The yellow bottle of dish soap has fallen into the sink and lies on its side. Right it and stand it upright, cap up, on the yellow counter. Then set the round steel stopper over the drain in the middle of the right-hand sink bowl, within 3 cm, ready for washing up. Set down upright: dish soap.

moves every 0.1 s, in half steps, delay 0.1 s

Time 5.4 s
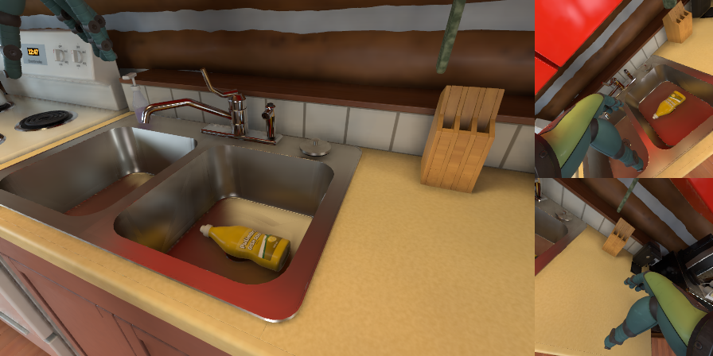C533 R560535285500600500556500583096t515488623i521606624m504606625r487607622l472604602e546533193 L434516346500600500444500417096t515512623i521394624m504394625r487393622l472396602e334474322

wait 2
L497502505500498498500
L494504513497496496500
L492508522497492494500e492514499
L490512526497488492500e487516496
L488516533496486491500e486528499
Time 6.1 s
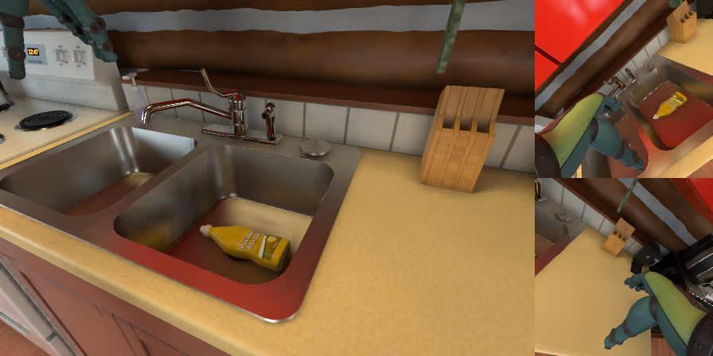C533 R560535285500600500556500583096t515488623i521606624m504606625r487607622l472604602e546533193 L433517348502600498447500415096t515512623i521394624m504394625r487393622l472396602e333477323

L485520539494486489500e484538501
L483528544494484487500e484546501
L487536543491482485500e487552504
L492542544491482485500e491556508
L496550545492484487500
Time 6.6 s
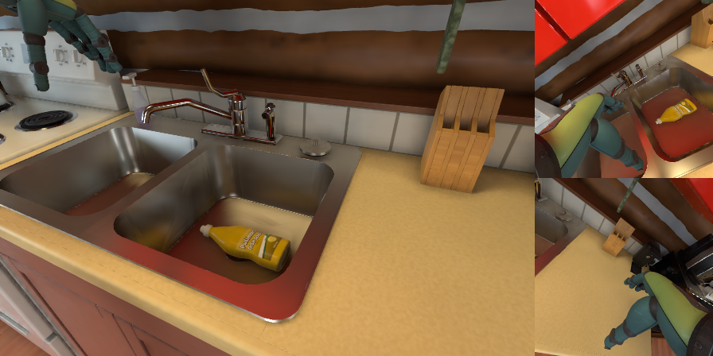C533 R560535285500600500556500583096t515488623i521606624m504606625r487607622l472604602e546533193 L430524358514599493460499408096t515512623i521394624m504394625r487393622l472396602e329488323

L503558542490484488500e502564512
L513566536490486488500e509566515
L524572530490488488500e517568517
L534572522490492490500e526564520
L548572516490494492500e535560524
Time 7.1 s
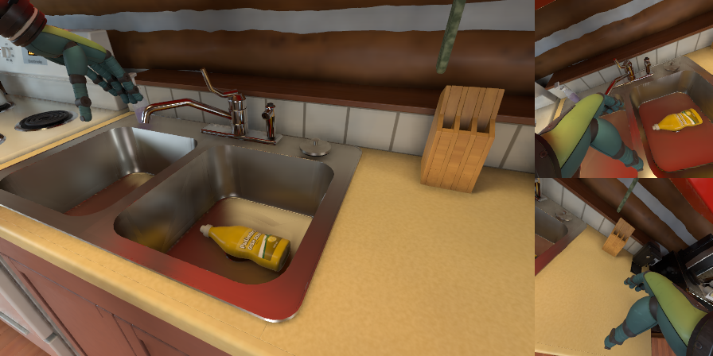C533 R560535285500600500556500583096t515488623i521606624m504606625r487607622l472604602e546533193 L433541369528595486473494404096t515512623i521394624m504394625r487393622l472396602e330506327

L556574508493496493500e543556527
L565570502495500495500e550550528
L572566495496504499500e556540529
L577560490500506500500e562532529
L579554486502506500500e562524528
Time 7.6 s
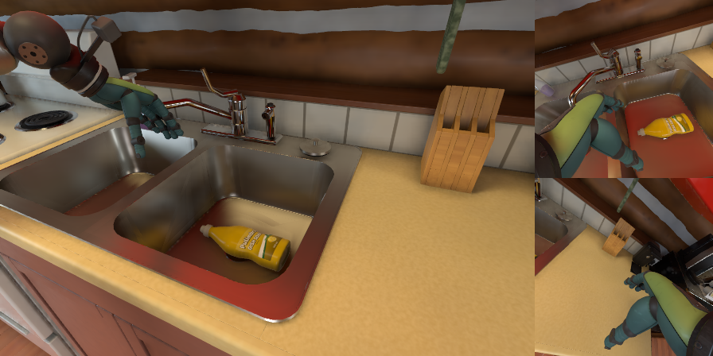C533 R560535285501600500556500583096t515488623i521606624m504606625r487607622l472604602e546533193 L449560370533592480473489404096t515512623i521394624m504394625r487393622l472396602e343520334

L574548483504508501500e563518525
L572538481507508503500e561510524
L568532482507510503500e561502522
L560526483509510503500e556498518
L552520485509508504500e550494516
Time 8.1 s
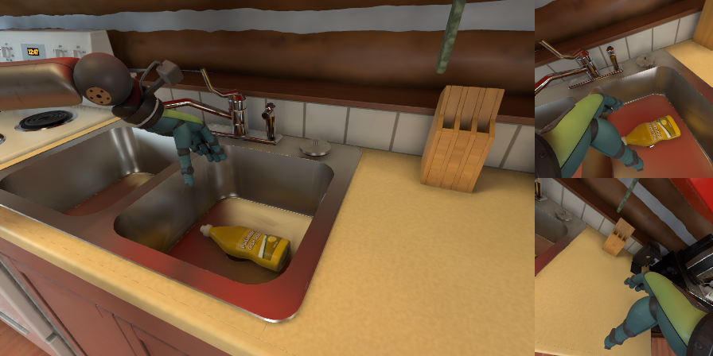C533 R560535285500600500556500583096t515488623i521606624m504606625r487607622l472604602e546533193 L470572366530593481466492406096t515512623i521394624m504394625r487393622l472396602e361524341

L545516488509508504500e545492512
L537512491509508503500e538492509
L529510493509506503500e530492507
L521506494506504501500e523492506
L513504496504502501500e515494503
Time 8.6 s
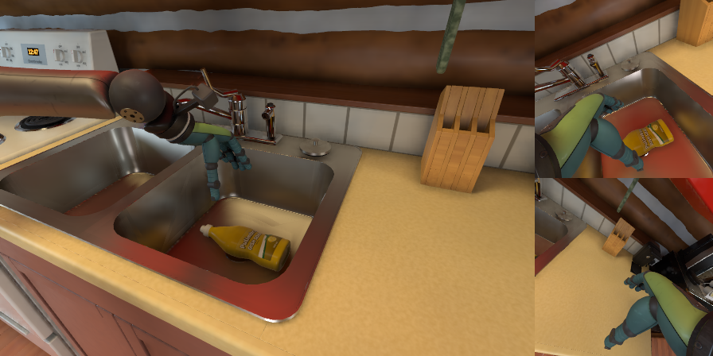C533 R560535285500600500556500583096t515488623i521606624m504606625r487607622l472604602e546533193 L481576363526596487459499409096t515512623i521394624m504394625r487393622l472396602e372522344

L506502499
L502500500
hold
hold
L500510500t500498501i500502501m500502500r500502500l500501501
L500524502t500495501m500501500
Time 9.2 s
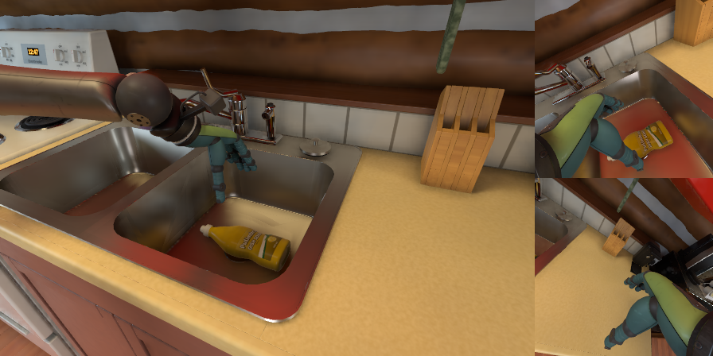C533 R560535285500600500556500583096t515488623i521606624m504606625r487607622l472604602e546533193 L483577362525596489458500409096t515512623i521394624m504394625r487393622l472396602e374522345

L503542504t500498501m500502500r500502500
L503560506
L503578506
L501588508t500501500
L501582506e515530493
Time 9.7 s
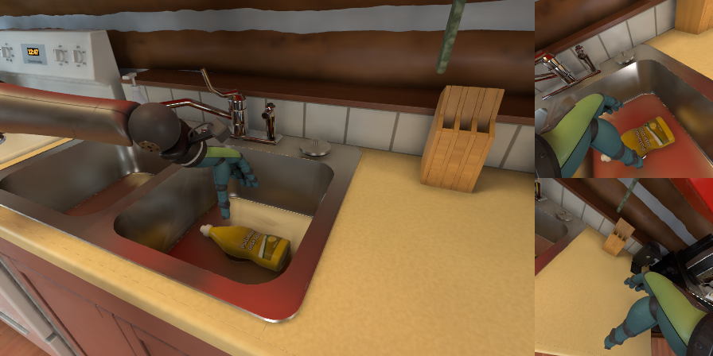C533 R560535285500600500556500583096t515488623i521606624m504606625r487607622l472604602e546533193 L484590363525596488458500409096t515510624i521396625m504396625r488395622l472397603e376527344

L503566506e515522495
L501546504
L500530502
L500514502
hold
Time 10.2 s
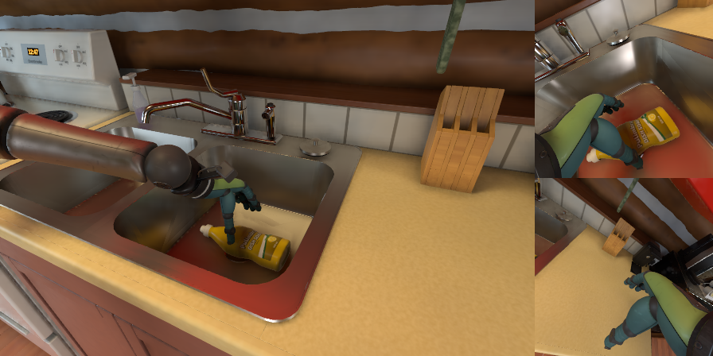C533 R560535285500600500556500583096t515488623i521606624m504606625r487607622l472604602e546533193 L484606364525596488458500409096t515510624i521396625m504396625r488395622l472397603e379534342

hold
hold
L502510500
L504524497
L506540497
L508552497
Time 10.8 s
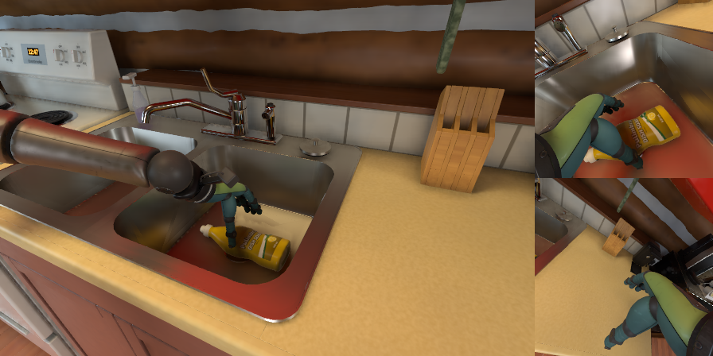C533 R560535285500600500556500583096t515488623i521606624m504606625r487607622l472604602e546533193 L485609364525596488458500409096t515510624i521396625m504396625r488395622l472397603e380535342

L508556497
L505550495
L504534499
L502518500e510504498
hold
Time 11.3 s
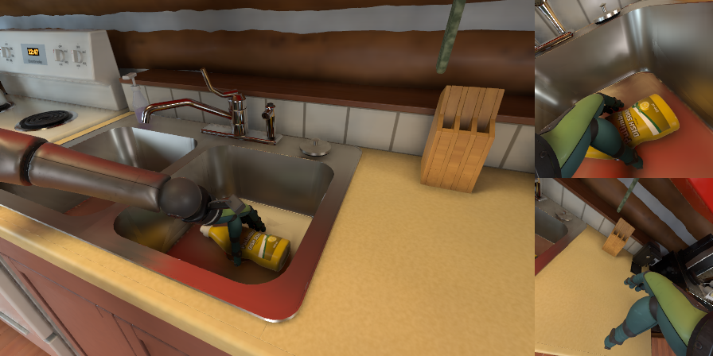C533 R560535285500600500556500583096t515488623i521606624m504606625r487607622l472604602e546533193 L486622363525596488458500409096t515510624i521396625m504396625r488395622l472397603e384542339

L500502500
hold
hold
Lt500497501i500504501m500503500r500503500
Lt500495501i500506501m500505500r500505500l500502501
Li500506500m500505500r500505500
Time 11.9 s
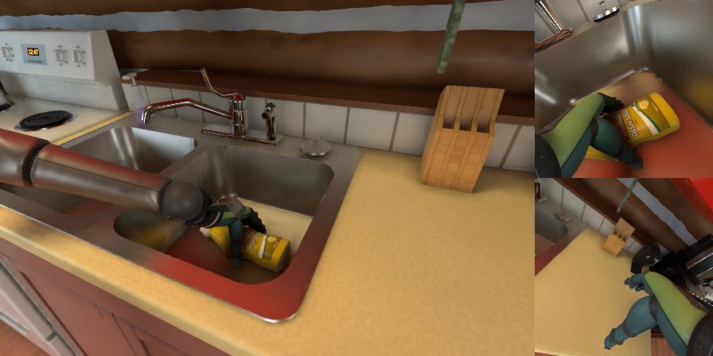C533 R560535285500600500556500583096t515488623i521606624m504606625r487607622l472604602e546533193 L486623363525596488458500409096t515510624i521397625m504396625r488396622l472397603e385542339

Lt500496500i500504500m500505500r500505500
Lt500497500i500503500m500505500r500505500
Lt500497500i500504500m500505500r500505500
Lt500496500m500505500r500505500l500497498
Li500503500m500505500r500505500
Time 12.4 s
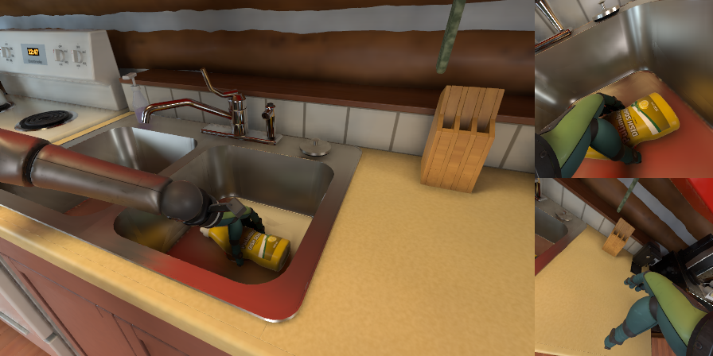C533 R560535285500600500556500583096t515488623i521606624m504606625r487607622l472604602e546533193 L486623363525596488458500409083t515503625i521405626m504405625r488404622l472399604e385542339

Lt500497500i500504500m500505500r500505500
Lt500497500m500505500r500505500
Lt500497500i500503500m500505500r500505500
Lt500497500i500504500m500505500r500505500
Lt500497500m500505500r500505500
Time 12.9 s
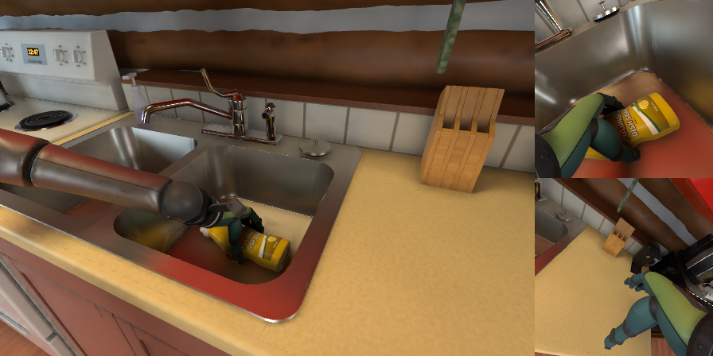C533 R560535285500600500556500583096t515488623i521606624m504606625r487607622l472604602e546533193 L486623363525596488458500409071t515498625i521411626m504412625r488412621l472396602e385542339

Lt500502500i500504500m500499500r500501500
Li500504500m500499500r500499500
Li500504500
Li500504500
Lt500496500i500501500m500501500r500501500
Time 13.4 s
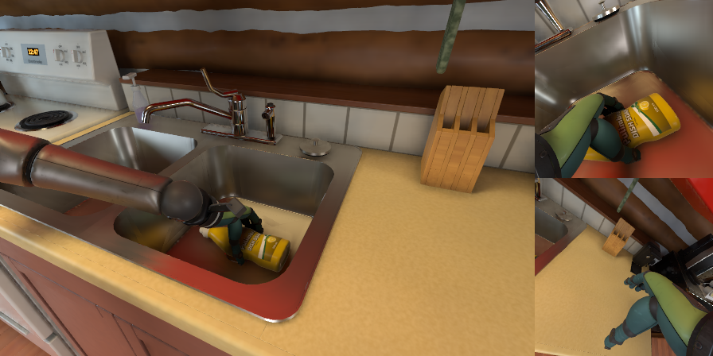C533 R560535285500600500556500583096t515488623i521606624m504606625r487607622l472604602e546533193 L486623363525596488458500409070t515500625i521416626m504413625r488413622l472396602e385542339

Lt500486501i500505500m500504500r500502500
Lt500477500i500509499m500506499r500503500l500500501
L500498500t501477499i500512499m500506499r500503500
L500492500t501478499i500514499m500507499r500504500
L500480500
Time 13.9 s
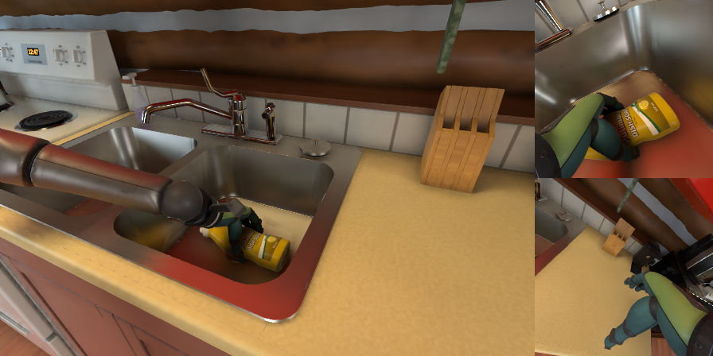C533 R560535285500600500556500583096t515488623i521606624m504606625r487607622l472604602e546533193 L486623363525596488458500409065t516495625i521416626m504414625r487414622l472396602e385542339

L500460500
L498442498i499514498m500507499
L495422497
L495410495e478456514
L493410495e478456514
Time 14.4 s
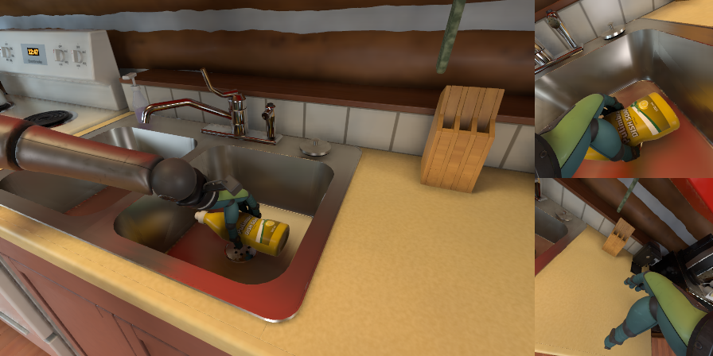C533 R560535285500600500556500583096t515488623i521606624m504606625r487607622l472604602e546533193 L486609363525596489458500409065t516496625i520417625m504415625r487415622l472396602e381537341

L493416495e479462510
L495438495e487472506
L497460496
L498480500
L500492500
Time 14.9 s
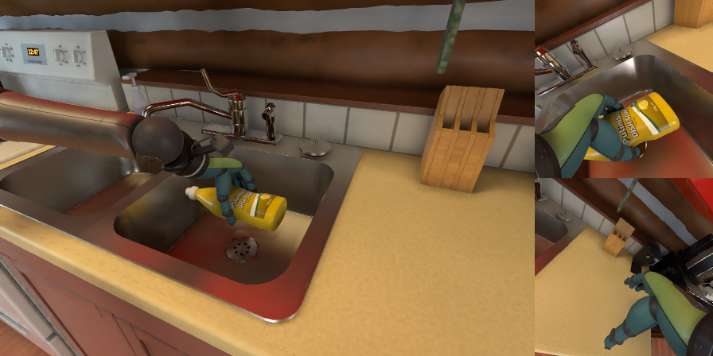C533 R560535285500600500556500583096t515488623i521606624m504606625r487607622l472604602e546533193 L484592362525596489458500409065t516496625i520417625m504415625r487415622l472396602e377528343

Lt499478499
hold
hold
L504490499502502502500
L509480496507504505500
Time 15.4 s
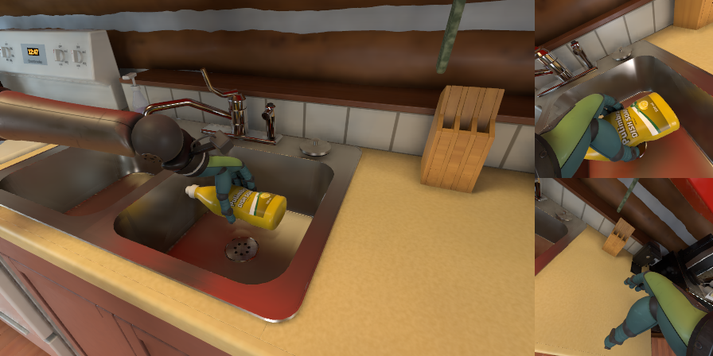C533 R560535285500600500556500583096t515488623i521606624m504606625r487607622l472604602e546533193 L484591362525596489458500409065t515496625i520417625m504415625r487415622l472396602e377528344

L519466495514508510500
L527454493521514513500
L537436489527518515500
L544424486532522521500e556464508
L548420483535524524500e564458507
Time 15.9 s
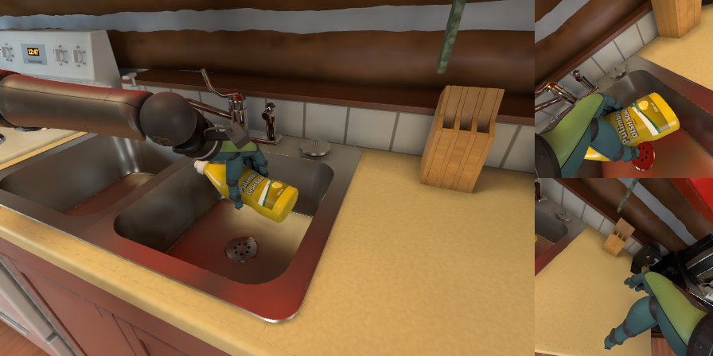C533 R560535285500600500556500583096t515488623i521606624m504606625r487607622l472604602e546533193 L491579360514599504447511416065t515496625i520417625m504415625r487415622l472396602e384525345

L552420483537524524500e570458504
L556432482537524524500e571464497
L560442483537524524500e574466493
L566456482539526524500e579470488
L568468482539526524500e578474482
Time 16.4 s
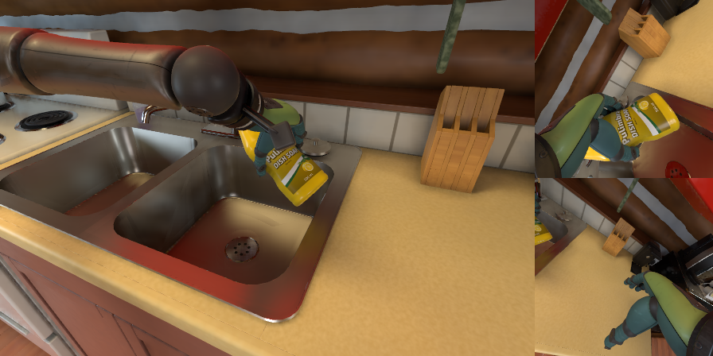C533 R560535285500600500556500583096t515488623i521606624m504606625r487607622l472604602e546533193 L506561357496592538425522437065t515496625i520417625m504415625r487415622l472396602e403514345

L569478479537526524500e579478478
L571484479537524524500e578482472
L573488479539524524500e576484468
L574490481539526524500e573486465
L572492481537526524500e567488464
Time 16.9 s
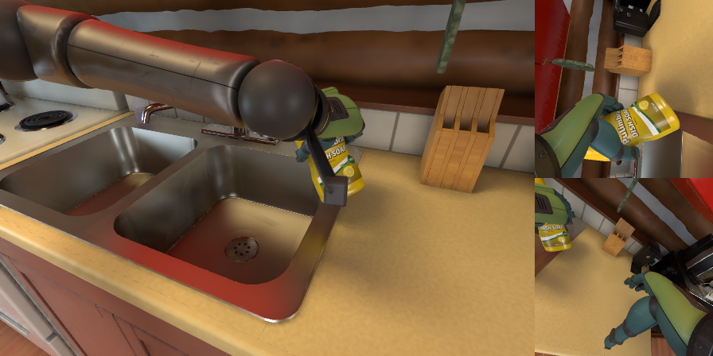C533 R560535285500600500556500583096t515488623i521606624m504606625r487607622l472604602e546533193 L525555353490571570408521466065t515496625i521417625m504415625r487415622l472396602e425509338

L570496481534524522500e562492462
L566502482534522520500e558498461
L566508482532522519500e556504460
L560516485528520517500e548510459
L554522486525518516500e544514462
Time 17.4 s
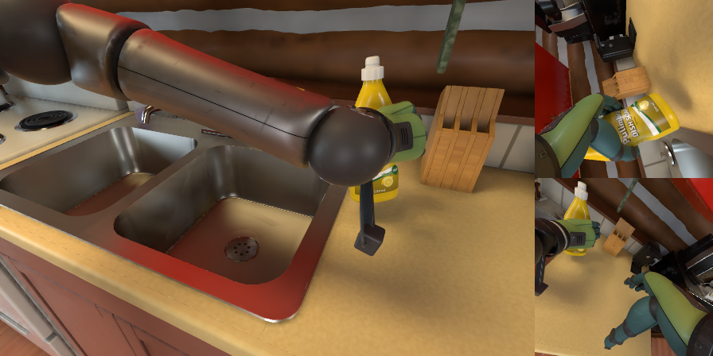C533 R560535285500600500556500583096t515488623i521606624m504606625r487607622l472604602e546533193 L544555349496543590401508491064t515496625i521417625m504415625r487415622l472396602e442507327

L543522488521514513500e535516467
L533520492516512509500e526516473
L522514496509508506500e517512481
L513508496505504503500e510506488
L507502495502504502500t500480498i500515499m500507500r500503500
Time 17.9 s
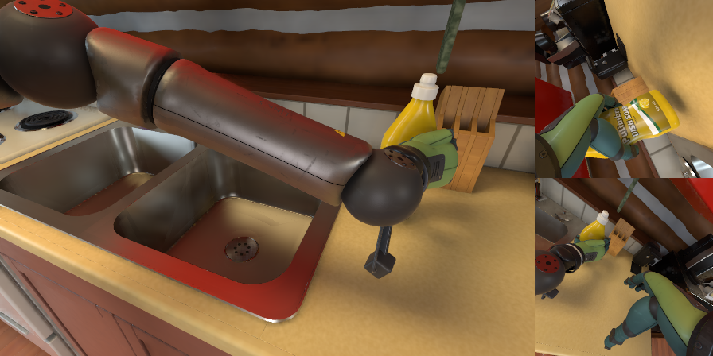C533 R560535286500600500556500583096t515488623i521606624m504606625r487607622l472604602e546533193 L554560347502528596400498502050t515486625i521423625m504419624r487417622l472396602e451511319

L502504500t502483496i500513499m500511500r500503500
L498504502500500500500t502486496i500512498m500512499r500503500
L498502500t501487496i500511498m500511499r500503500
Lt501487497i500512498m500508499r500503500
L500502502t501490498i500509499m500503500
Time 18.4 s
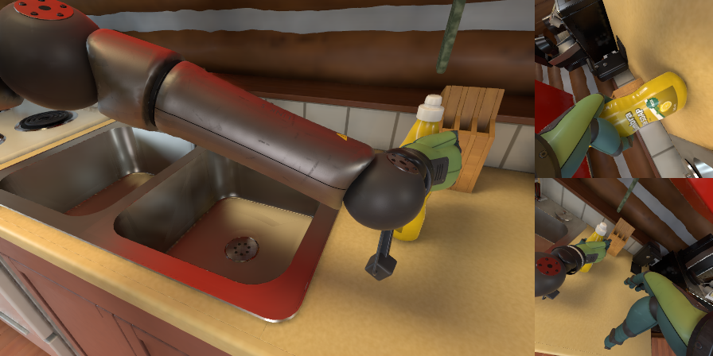C533 R560535285500600500556500583096t515488623i521606624m504606625r487607622l472604602e546533193 L554560347503527596400498504023t515472623i520434624m504434624r488421622l472396602e452512318

Lt501497499i500503499m500498500r500499500
Lt501500500i500499500m500495501r500497500
Lt501501500i500498499m500494500r500496500
Lt501501500i500497500m500495500r500496500
Lt500502500i500497500m500496500r500497500
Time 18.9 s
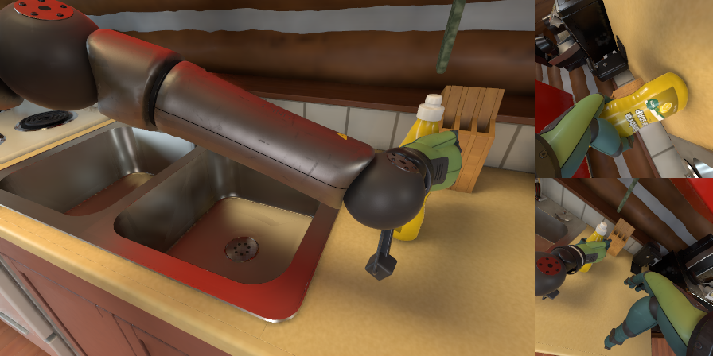C533 R560535285500600500556500583096t515488623i521606624m504606625r487607622l472604602e546533193 L554560347503528596400498504027t515474623i521432624m504431624r488419622l472396602e452512318

Lt500506500i500492500m500493500r500494500
Lt500516501i500486501m500488501r500490500
Lt500524501i500482501m500483501r500486500
Lt500523501i500481501m500481501r500486500l500499500
Lt500520500i500482500m500481500r500488500
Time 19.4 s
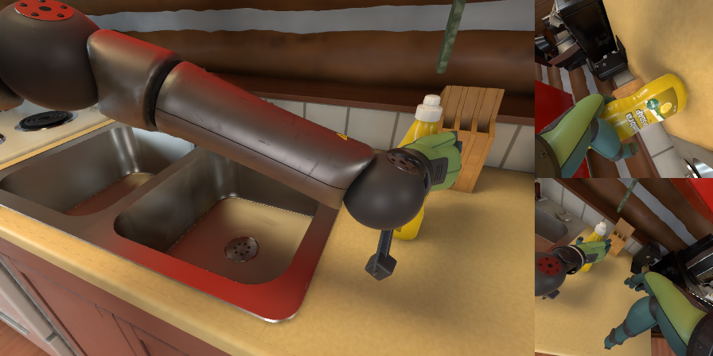C533 R560535285500600500556500583096t515488623i521606624m504606625r487607622l472604602e546533193 L554560347503528596400498503063t515493624i521415626m504415625r487406622l472396602e452512318

Lt500513499m500485500r500492500
Li500493500r500493500
Li500495499
Lr500499500
Lr500502500
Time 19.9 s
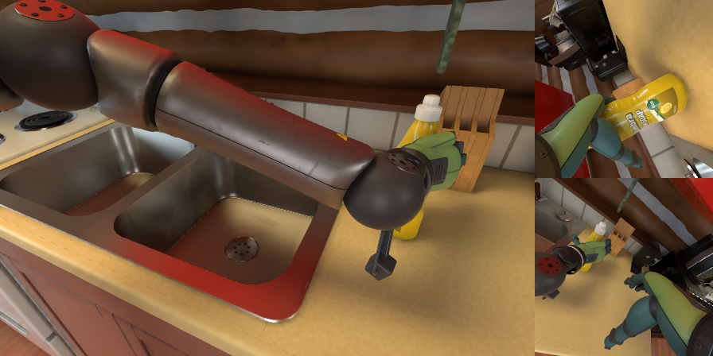C533 R560535285500600500556500583096t515488623i521606624m504606625r487607622l472604602e546533193 L554560347503527596400498503096t515509624i521398625m504397625r487393622l472397603e452512318

Lr500503500
hold
hold
L500498490
L500492476
L498484458
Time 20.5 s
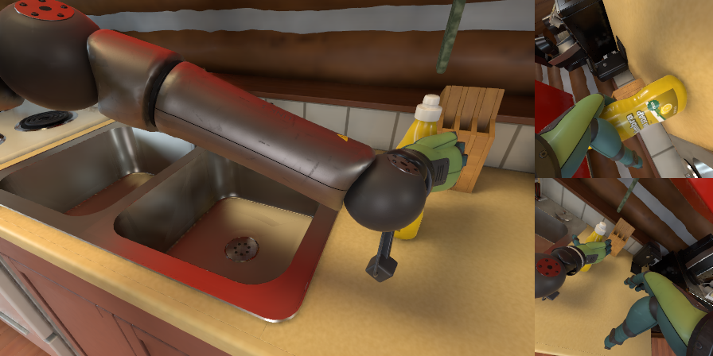C533 R560535285500600500556500583096t515488623i521606624m504606625r487607622l472604602e546533193 L554560345503527596400498503096t515510624i521400626m504397625r487396622l472397603e452512318

L498478441
L497472425
L493470418t500501500i500495499m500498500r500498500e515476483
L476472425495498497500t500503499i500494498m500497500r500497500e505474495
L457474441493496493500m500497500e492478512
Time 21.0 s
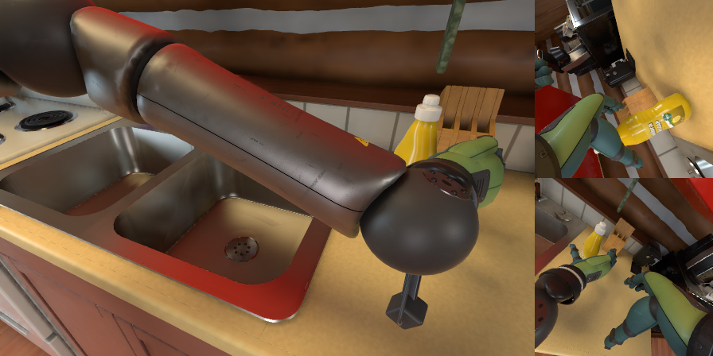C533 R560535285500600500556500583096t515488623i521606624m504606625r487607622l472604602e546533193 L553553327503528596400498504096t515510624i521398625m504396625r487395622l472397603e454508315

L432478459490494490500
L417480476488492488500
L414488499483490485500
L420498518478490480500e439502554
L433510545473488474500e433512555
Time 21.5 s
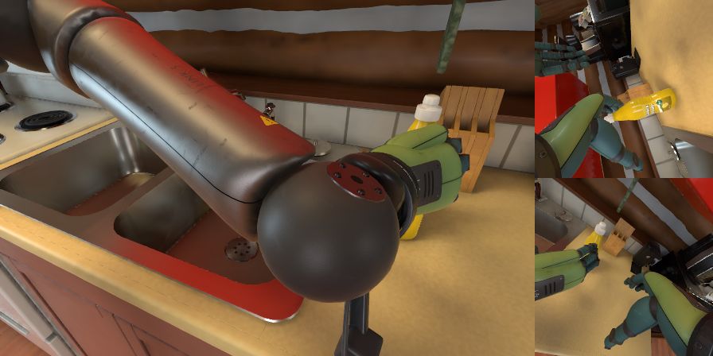C533 R560535285500600500556500583096t515488623i521606624m504606625r487607622l472604602e546533193 L533548320502539592401511497096t515513623i521394624m504394625r487393622l472397603e446504324

L451520568470486471500e428524552
L469532587466484470500e427536546
L481536597466482468500e428540539
L483540607463482464500e427540533
L482540605463484464500e430538527
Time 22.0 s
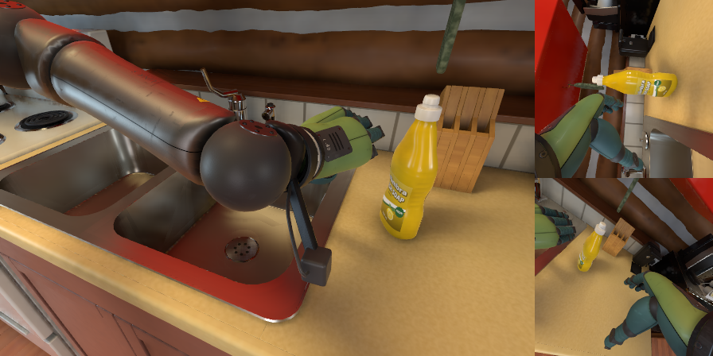C533 R560535285500600500556500583096t515488623i521606624m504606625r487607622l472604602e546533193 L523556340505565576409535476096t515512623i521394624m504394625r487393622l472397603e426511337

L482538603465484464500e435538522
L484538602465484466500e440536515
L484540602465484466500e447534511
L483538597470486469500e456530506
L484536590475488474500e466526504
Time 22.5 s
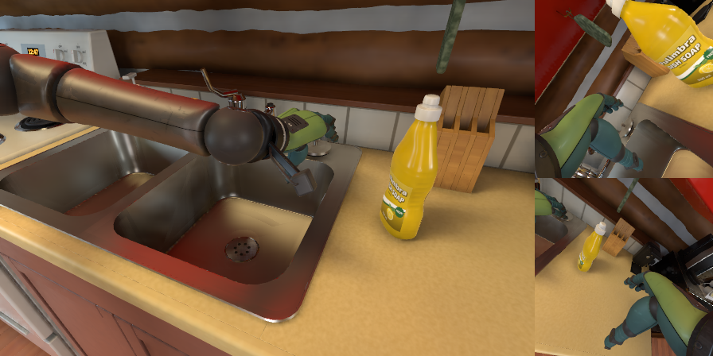C533 R560535285500600500556500583096t515488623i521606624m504606625r487607622l472604602e546533193 L519568368519583552429549449096t515512623i521394624m504394625r487393622l472397603e410521343

L486534582480492477500e478522500
L489532575485494482500
L489528565490496488500
L490524557492496491500
L492520548493496493500
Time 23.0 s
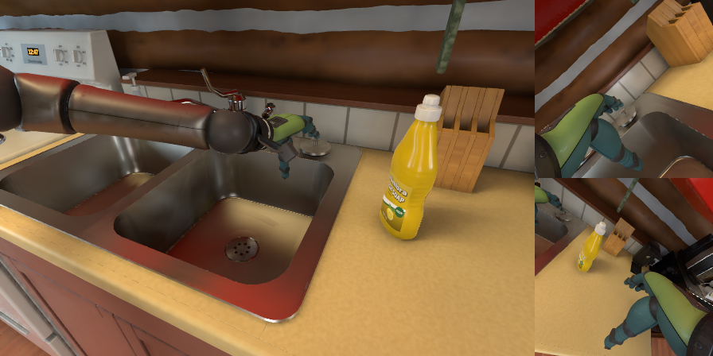C533 R560535285500600500556500583096t515488623i521606624m504606625r487607622l472604602e546533193 L516577388531586540441550437096t515512623i521394624m504394625r487393622l472397603e404527343

L495514531
L498510521498498498500
L500504510500498498500
L500500502
hold
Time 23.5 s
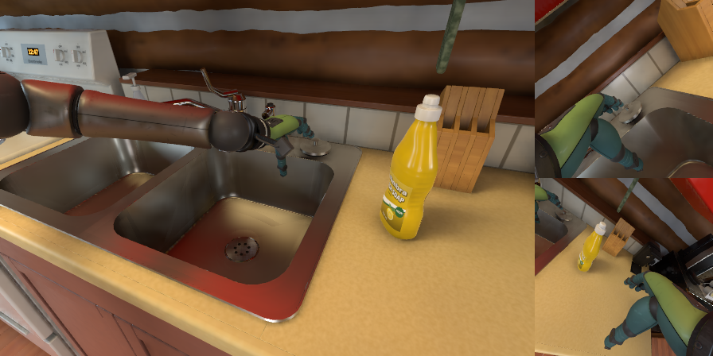C533 R560535285500600500556500583096t515488623i521606624m504606625r487607622l472604602e546533193 L515580395532587538444550434096t515512623i521394624m504394625r487393622l472397603e405529342

hold
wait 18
L505500503
L510500510
L519500517
L524502522
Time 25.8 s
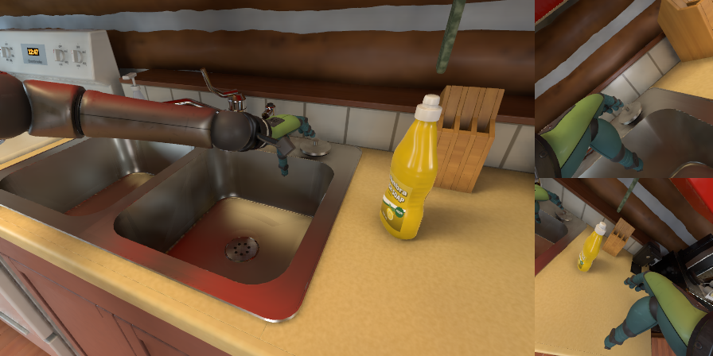C533 R560535285500600500556500583096t515488623i521606624m504606625r487607622l472604602e546533193 L516580396532587538444550434096t515512623i521394624m504394625r487393622l472397603e406529342

L527502524500502500500
L525502524e539494489
L520506521e537496489
L517510515
L508514509
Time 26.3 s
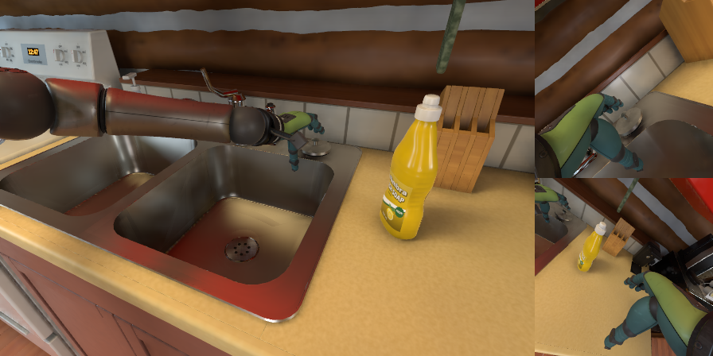C533 R560535285500600500556500583096t515488623i521606624m504606625r487607622l472604602e546533193 L523581402532587538443550434096t515512623i521394624m504394625r487393622l472397603e416528339

L501518504
L500516500
L500512498t500497501i500502501m500502500r500503500l500501500
L497506496
L495500497498500500500t500495501i500505501m500503500l500502501
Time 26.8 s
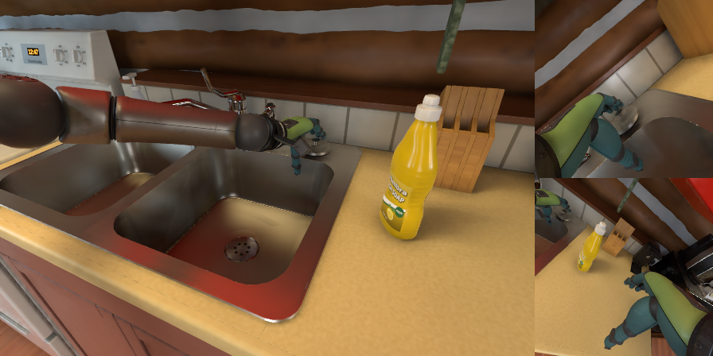C533 R560535285500600500556500583096t515488623i521606624m504606625r487607622l472604602e546533193 L524585403532587538443550434096t515512623i521394624m504394625r487394622l472397603e418531337

L493498497496500503500t500495502i500503501m500501500r500503500
L495498495t500490502i500505501m500501500r500505500l499500500
L495498495498500502500t500486502i500506501m500503500
L495500495496500503500t500491501i500504501m500502500r500504500l500501500
L495498495496500503500t500492501i500504501m500503501r500503500
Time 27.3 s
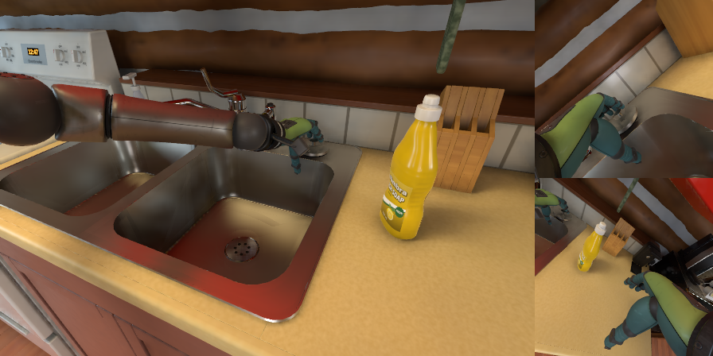C533 R560535285500600500556500583096t515488623i521606624m504606625r487607622l472604602e546533193 L523585401531588536443548433087t515501625i521401626m504397625r488400622l472403606e417530338

L495498495t500498500i500502500m500502500r500503500l499500500
L495496497498500502500t500496500i500503500m500503500l499499500
L497496496496500503500t500508499i500497499m500501500l499502501
L497496496496500503500t500504498i500500499m500505500r500504500
L498496498i500504499m500508500l500504502
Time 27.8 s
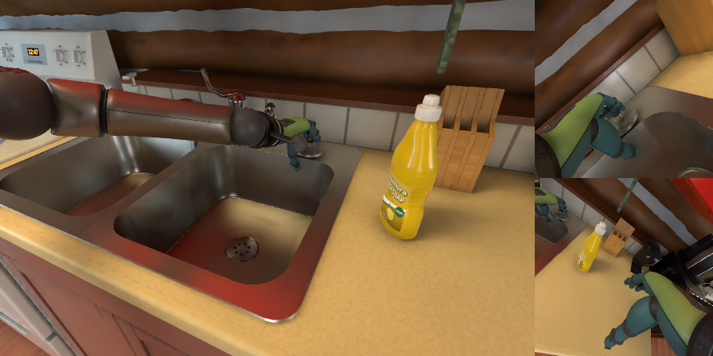C533 R560535285500600500556500583096t515488623i521606624m504606625r487607622l472604602e546533193 L521584400529589534442545432076t515494626i521405626m504401625r488404622l472405607e415528339

L498496498498500502500t500500499i500508499m500511500r500504500
L498496498496500503500t500496500i500504500m500506500r500504500l500504501
L498496498496500503500t500495500i500505500m500505500r500504500
L500496500i500505500m500505500r500504500l500504500
L500496500498500502500t500496500i500504500m500505500r500505500l500503500
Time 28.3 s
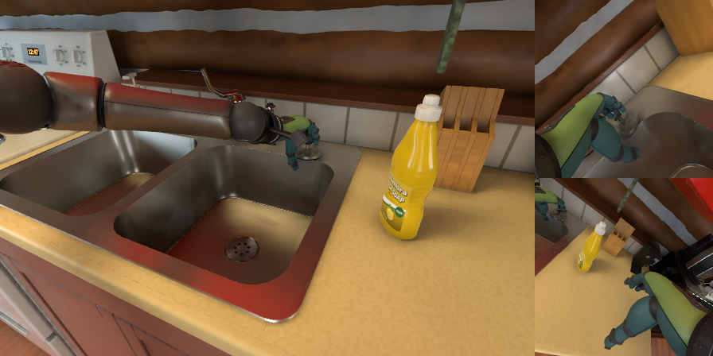C533 R560535285500600500556500583096t515488623i521606624m504606625r487607622l472604602e546533193 L520583400527591532441542431070t515495625i521411626m504411625r488410622l472411609e415526340

L500496502496500503500t500496500i500505500m500505500r500505500l500505500
L502496502t500495500i500505500m500505500r500505500
L502496502498500502500m500505500r500505500l500505500
L502498502496500503500t500496500i501505500m500505500r500505500
L503496504t500496500r500505500
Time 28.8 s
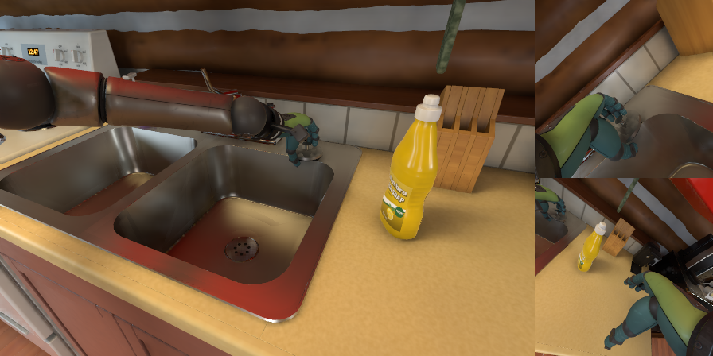C533 R560535285500600500556500583096t515488623i521606624m504606625r487607622l472604602e546533193 L521582400525592530440539430055t515489624i520419625m504418626r488417622l472418609e416524340

Lt500498500i500501500m500501500r500503500
Lt500494500i500502500m500502500r500506500l500504500
Lt500490499i500504499m500503499
Lt500489499i500505499m500504499
Lt500490499i500506500m500506499r500502500l500502500
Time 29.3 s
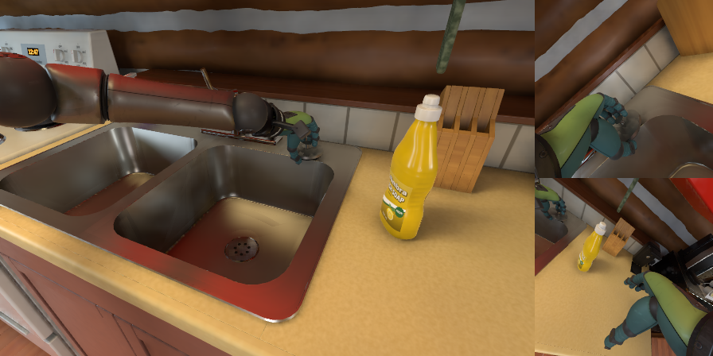C533 R560535285500600500556500583096t515488623i521606624m504606625r487607622l472604602e546533193 L521582400525593528440538430047t515484624i521423625m504421626r488425622l472423609e417524340

Lt500491499i500505500m500508499r500504500l500504500
Lm500509499
Li499504499m500507499r500504500l500504500
Lt500493499i499502500m501506499
Lt499496499i499500500m501505499
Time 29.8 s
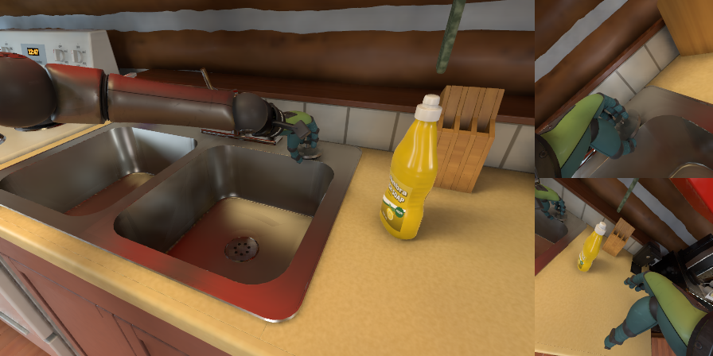C533 R560535285500600500556500583096t515488623i521606624m504606625r487607622l472604602e546533193 L521582400525593528440538430042t515482624i521428625m503422626r488430622l472428609e417524340

L500494500t499497499i500499500
L500486498t499498500i500499500m501504499
L499476496
L499470496t500496500e493478507
L499474496t500494499
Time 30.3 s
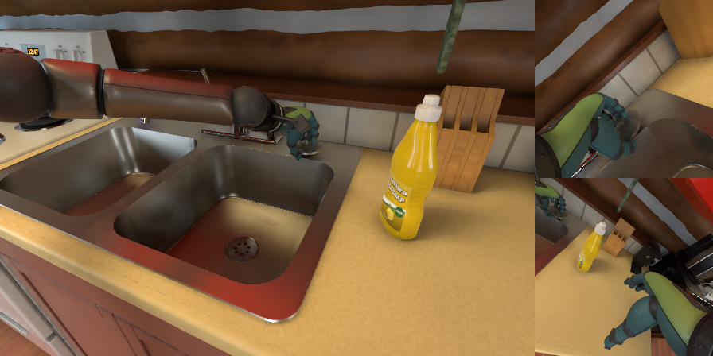C533 R560535285500600500556500583096t515488623i521606624m504606625r487607622l472604602e546533193 L521578400525593529440538430045t515484624i521426625m504423625r488431622l472429609e416522340

L498482498
hold
Lt500495500i500501500
L500500498t500494500i500502500m500505500
hold
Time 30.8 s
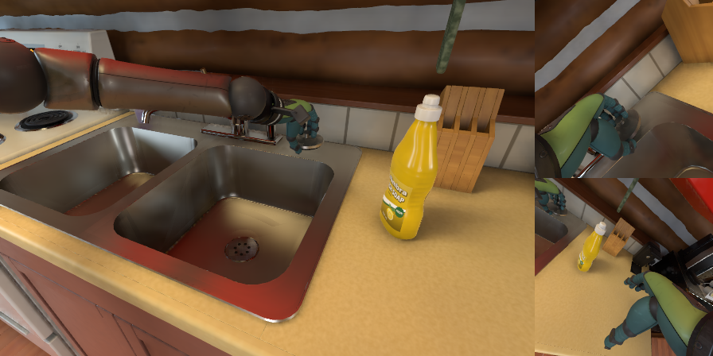C533 R560535285500600500556500583096t515488623i521606624m504606625r487607622l472604602e546533193 L521575399525593529440538430044t515484624i521426625m504423625r488431622l472429609e415520341

Li500501500
Lt500496500m500504499
L493500493498502502500t500497500i500499500
L481498483497504505500m500503499
L464496472495508505500t500497499
L450498460493510507500
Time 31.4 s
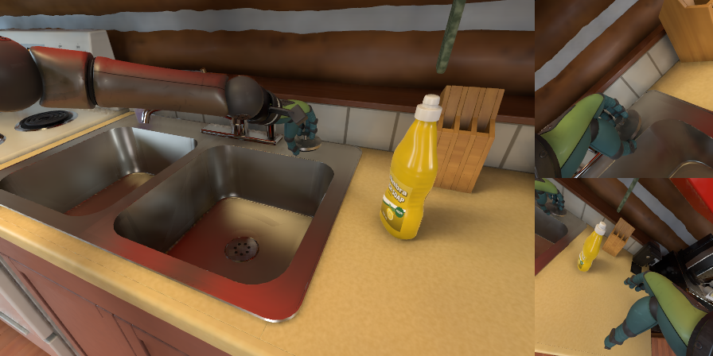C533 R560535285500600500556500583096t515488623i521606624m504606625r487607622l472604602e546533193 L519575397524593527438536430045t515484625i521426625m504423626r488431622l472429609e412519342

L438502448492512510500t500498500e426480517
L433508443492514510500t500496500i500501500e423478514
L431524443492514510500t500494500i500502500m500504500e426490509
L438542448491512508500m500504499e438502503
L443562451491510508500
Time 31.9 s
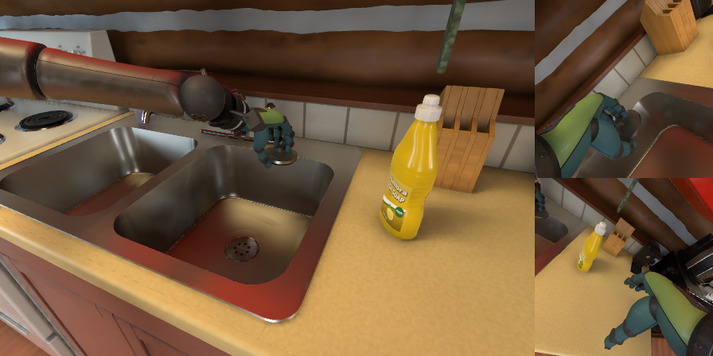C533 R560535285500600500556500583096t515488623i521606624m504606625r487607622l472604602e546533193 L502577384519596519428526436045t515484625i521426625m504423626r488431622l472429609e393515346

L449574456493510507500t500496499i499500500m500503499
L452580460495508505500t500497500i500499500
L453582462495508505500
L457580465495506505500t499498500
L462580468497506505500e482530493
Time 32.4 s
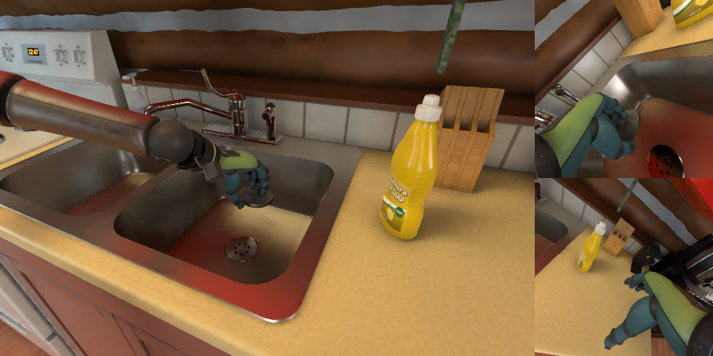C533 R560535285500600500556500583096t515488623i521606624m504606625r487607622l472604602e546533193 L487596371515598511422519441045t515484625i521426625m504423626r488431622l472429609e381522345

L471576473e490530492
L476570480498502500500e494532491
L483560487
L491548494
L497536496
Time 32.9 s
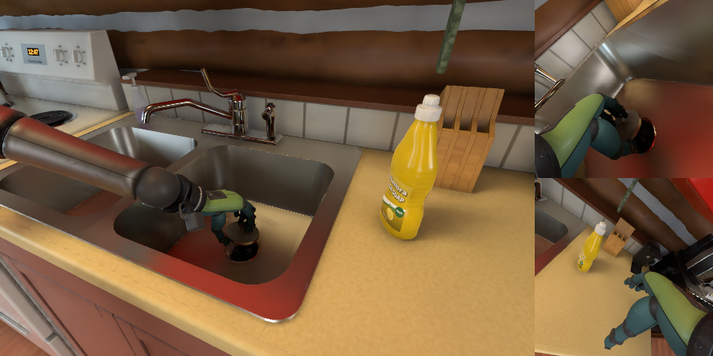C533 R560535285500600500556500583096t515488623i521606624m504606625r487607622l472604602e546533193 L480616365513599509419516443045t515485625i521426625m504423626r488431622l472429609e378531343

L500524498
L498514500
L498508498
Lt500494499i500501500
Lt501492499i500502500
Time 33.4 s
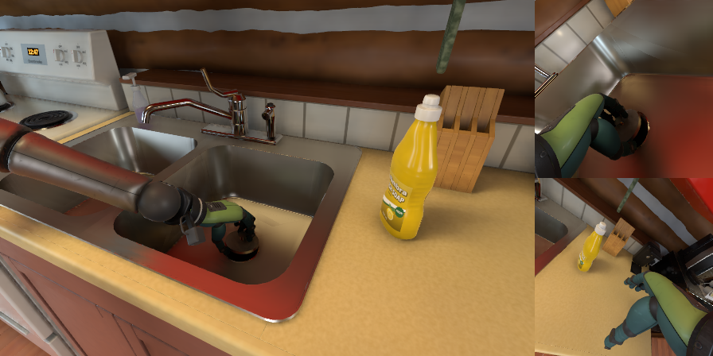C533 R560535285500600500556500583096t515488623i521606624m504606625r487607622l472604602e546533193 L479622364514599509420517443046t514485625i521426625m504423625r488431622l472429609e379535342

Lm501503500
hold
L498508500t500495499
Lt500498500i500501500m500501500
Lt500501500i500499500m500499500r500499500l500499500
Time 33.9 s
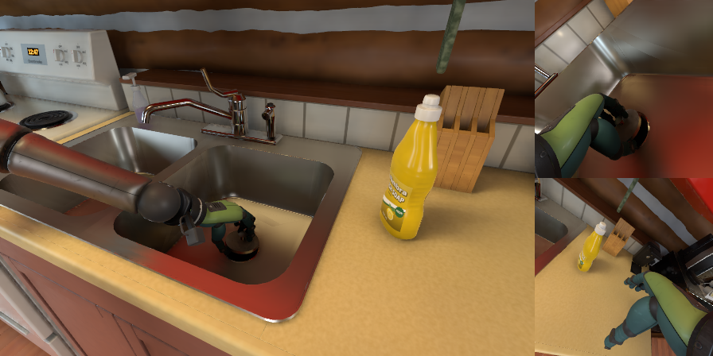C533 R560535285500600500556500583096t515488623i521606624m504606625r487607622l472604602e546533193 L479622364514599510420517443045t515485624i521426626m504423625r488431622l472429609e379535342

Lt500501500i500498500m499498500r500498500l500498500
Lt500501500i500497500m500497500r500497500l500497500
Lt500503500i500493500m500495500r500493500l500493500
L500500500t500507500i500488500m500490501r500485500l500485500
Lt500508500i500488500m500488501r500485500l501486500
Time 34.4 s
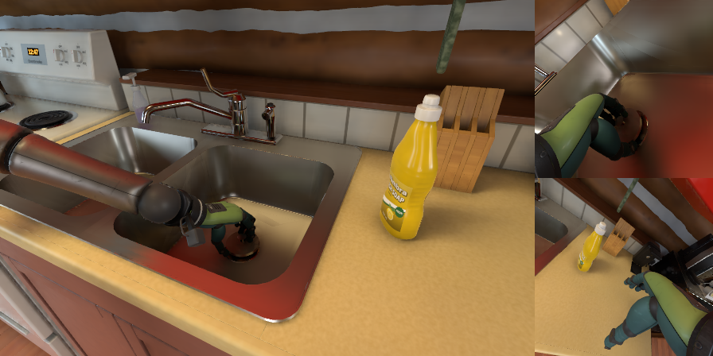C533 R560535285500600500556500583096t515488623i521606624m504606625r487607622l472604602e546533193 L479623364513599509419516443050t515487624i521423626m504421625r488427622l472425609e379535342

Lt500505500i500493500m500493500
Lm500499500
L500498500m500502500l500499500
L500492500i499501500
L500484500
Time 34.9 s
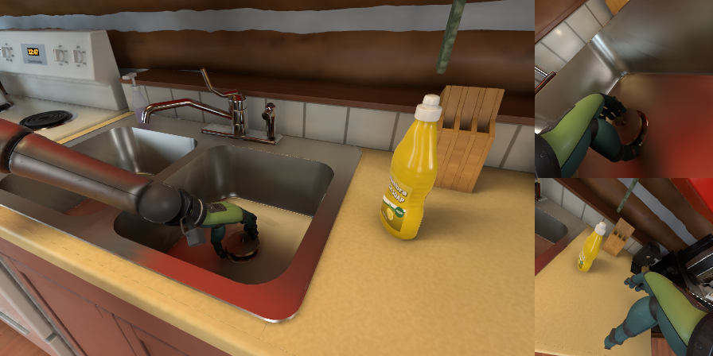C533 R560535285500600500556500583096t515488623i521606624m504606625r487607622l472604602e546533193 L479622364513599509419516443067t515494624i522412626m504412625r488413622l473411609e379535342

L500468498
L498450498
L498428498e484454511
L497414494e480446512
L494402491
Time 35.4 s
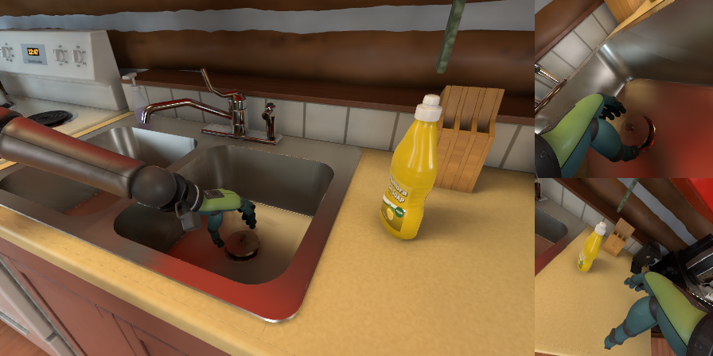C533 R560535285500600500556500583096t515488623i521606624m504606625r487607622l472604602e546533193 L479611364513599509419516443066t515494624i521413626m504412625r488413622l473410609e376528343

L490398492
L492394491
L492396491
L492404491e478454500
L494412491
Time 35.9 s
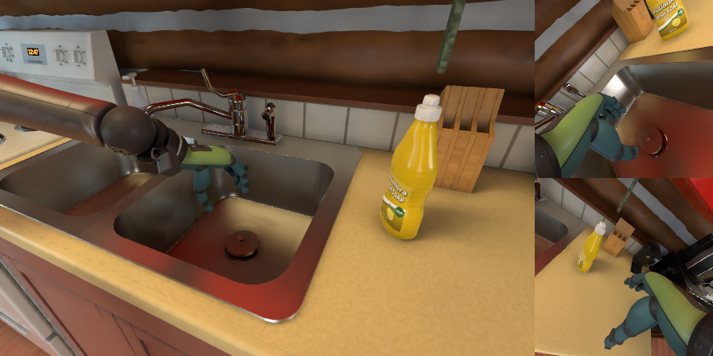C533 R560535285500600500556500583096t515488623i521606624m504606625r487607622l472604602e546533193 L477583362513599509420516443066t515494624i521413626m504412625r488413622l473410609e368515344

L495436493
L497462496
L498482500
hold
hold
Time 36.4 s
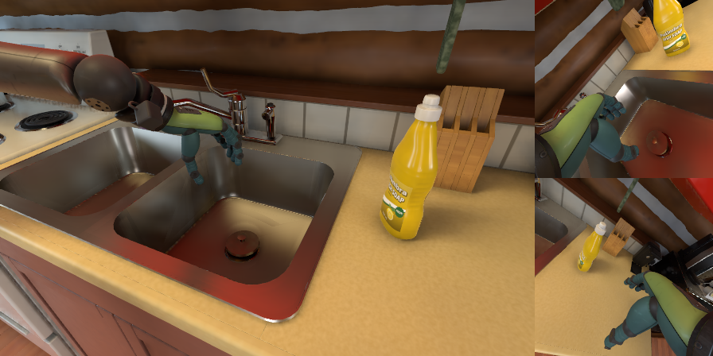C533 R560535285500600500556500583096t515488623i521606624m504606625r487607622l472604602e546533193 L475568360513599509419516443066t515494624i521413626m504412625r488413622l473410609e364509344

hold
hold
hold
hold
hold
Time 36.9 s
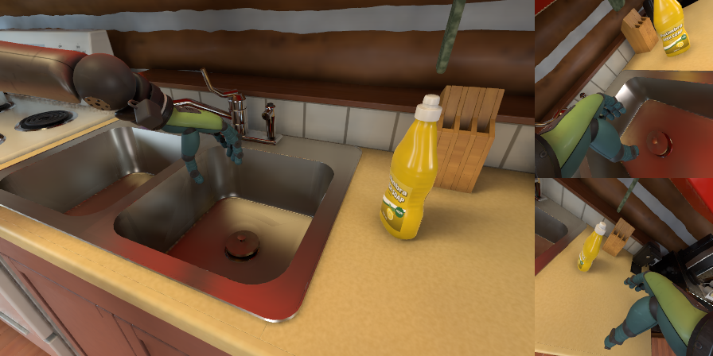C533 R560535285500600500556500583096t515488623i521606624m504606625r487607622l472604602e546533193 L475568360513599509419516443066t515494624i521413626m504412625r488413622l473410609e364509344

hold
hold
hold
hold
hold
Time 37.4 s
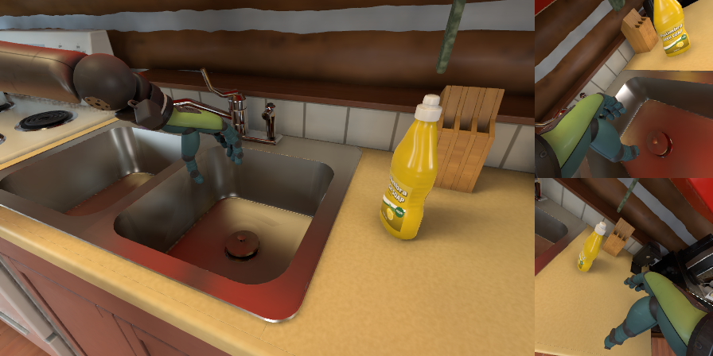C533 R560535285500600500556500583096t515488623i521606624m504606625r487607622l472604602e546533193 L475568360513599509419516443066t515494624i521413626m504412625r488413622l473410609e364509344

done
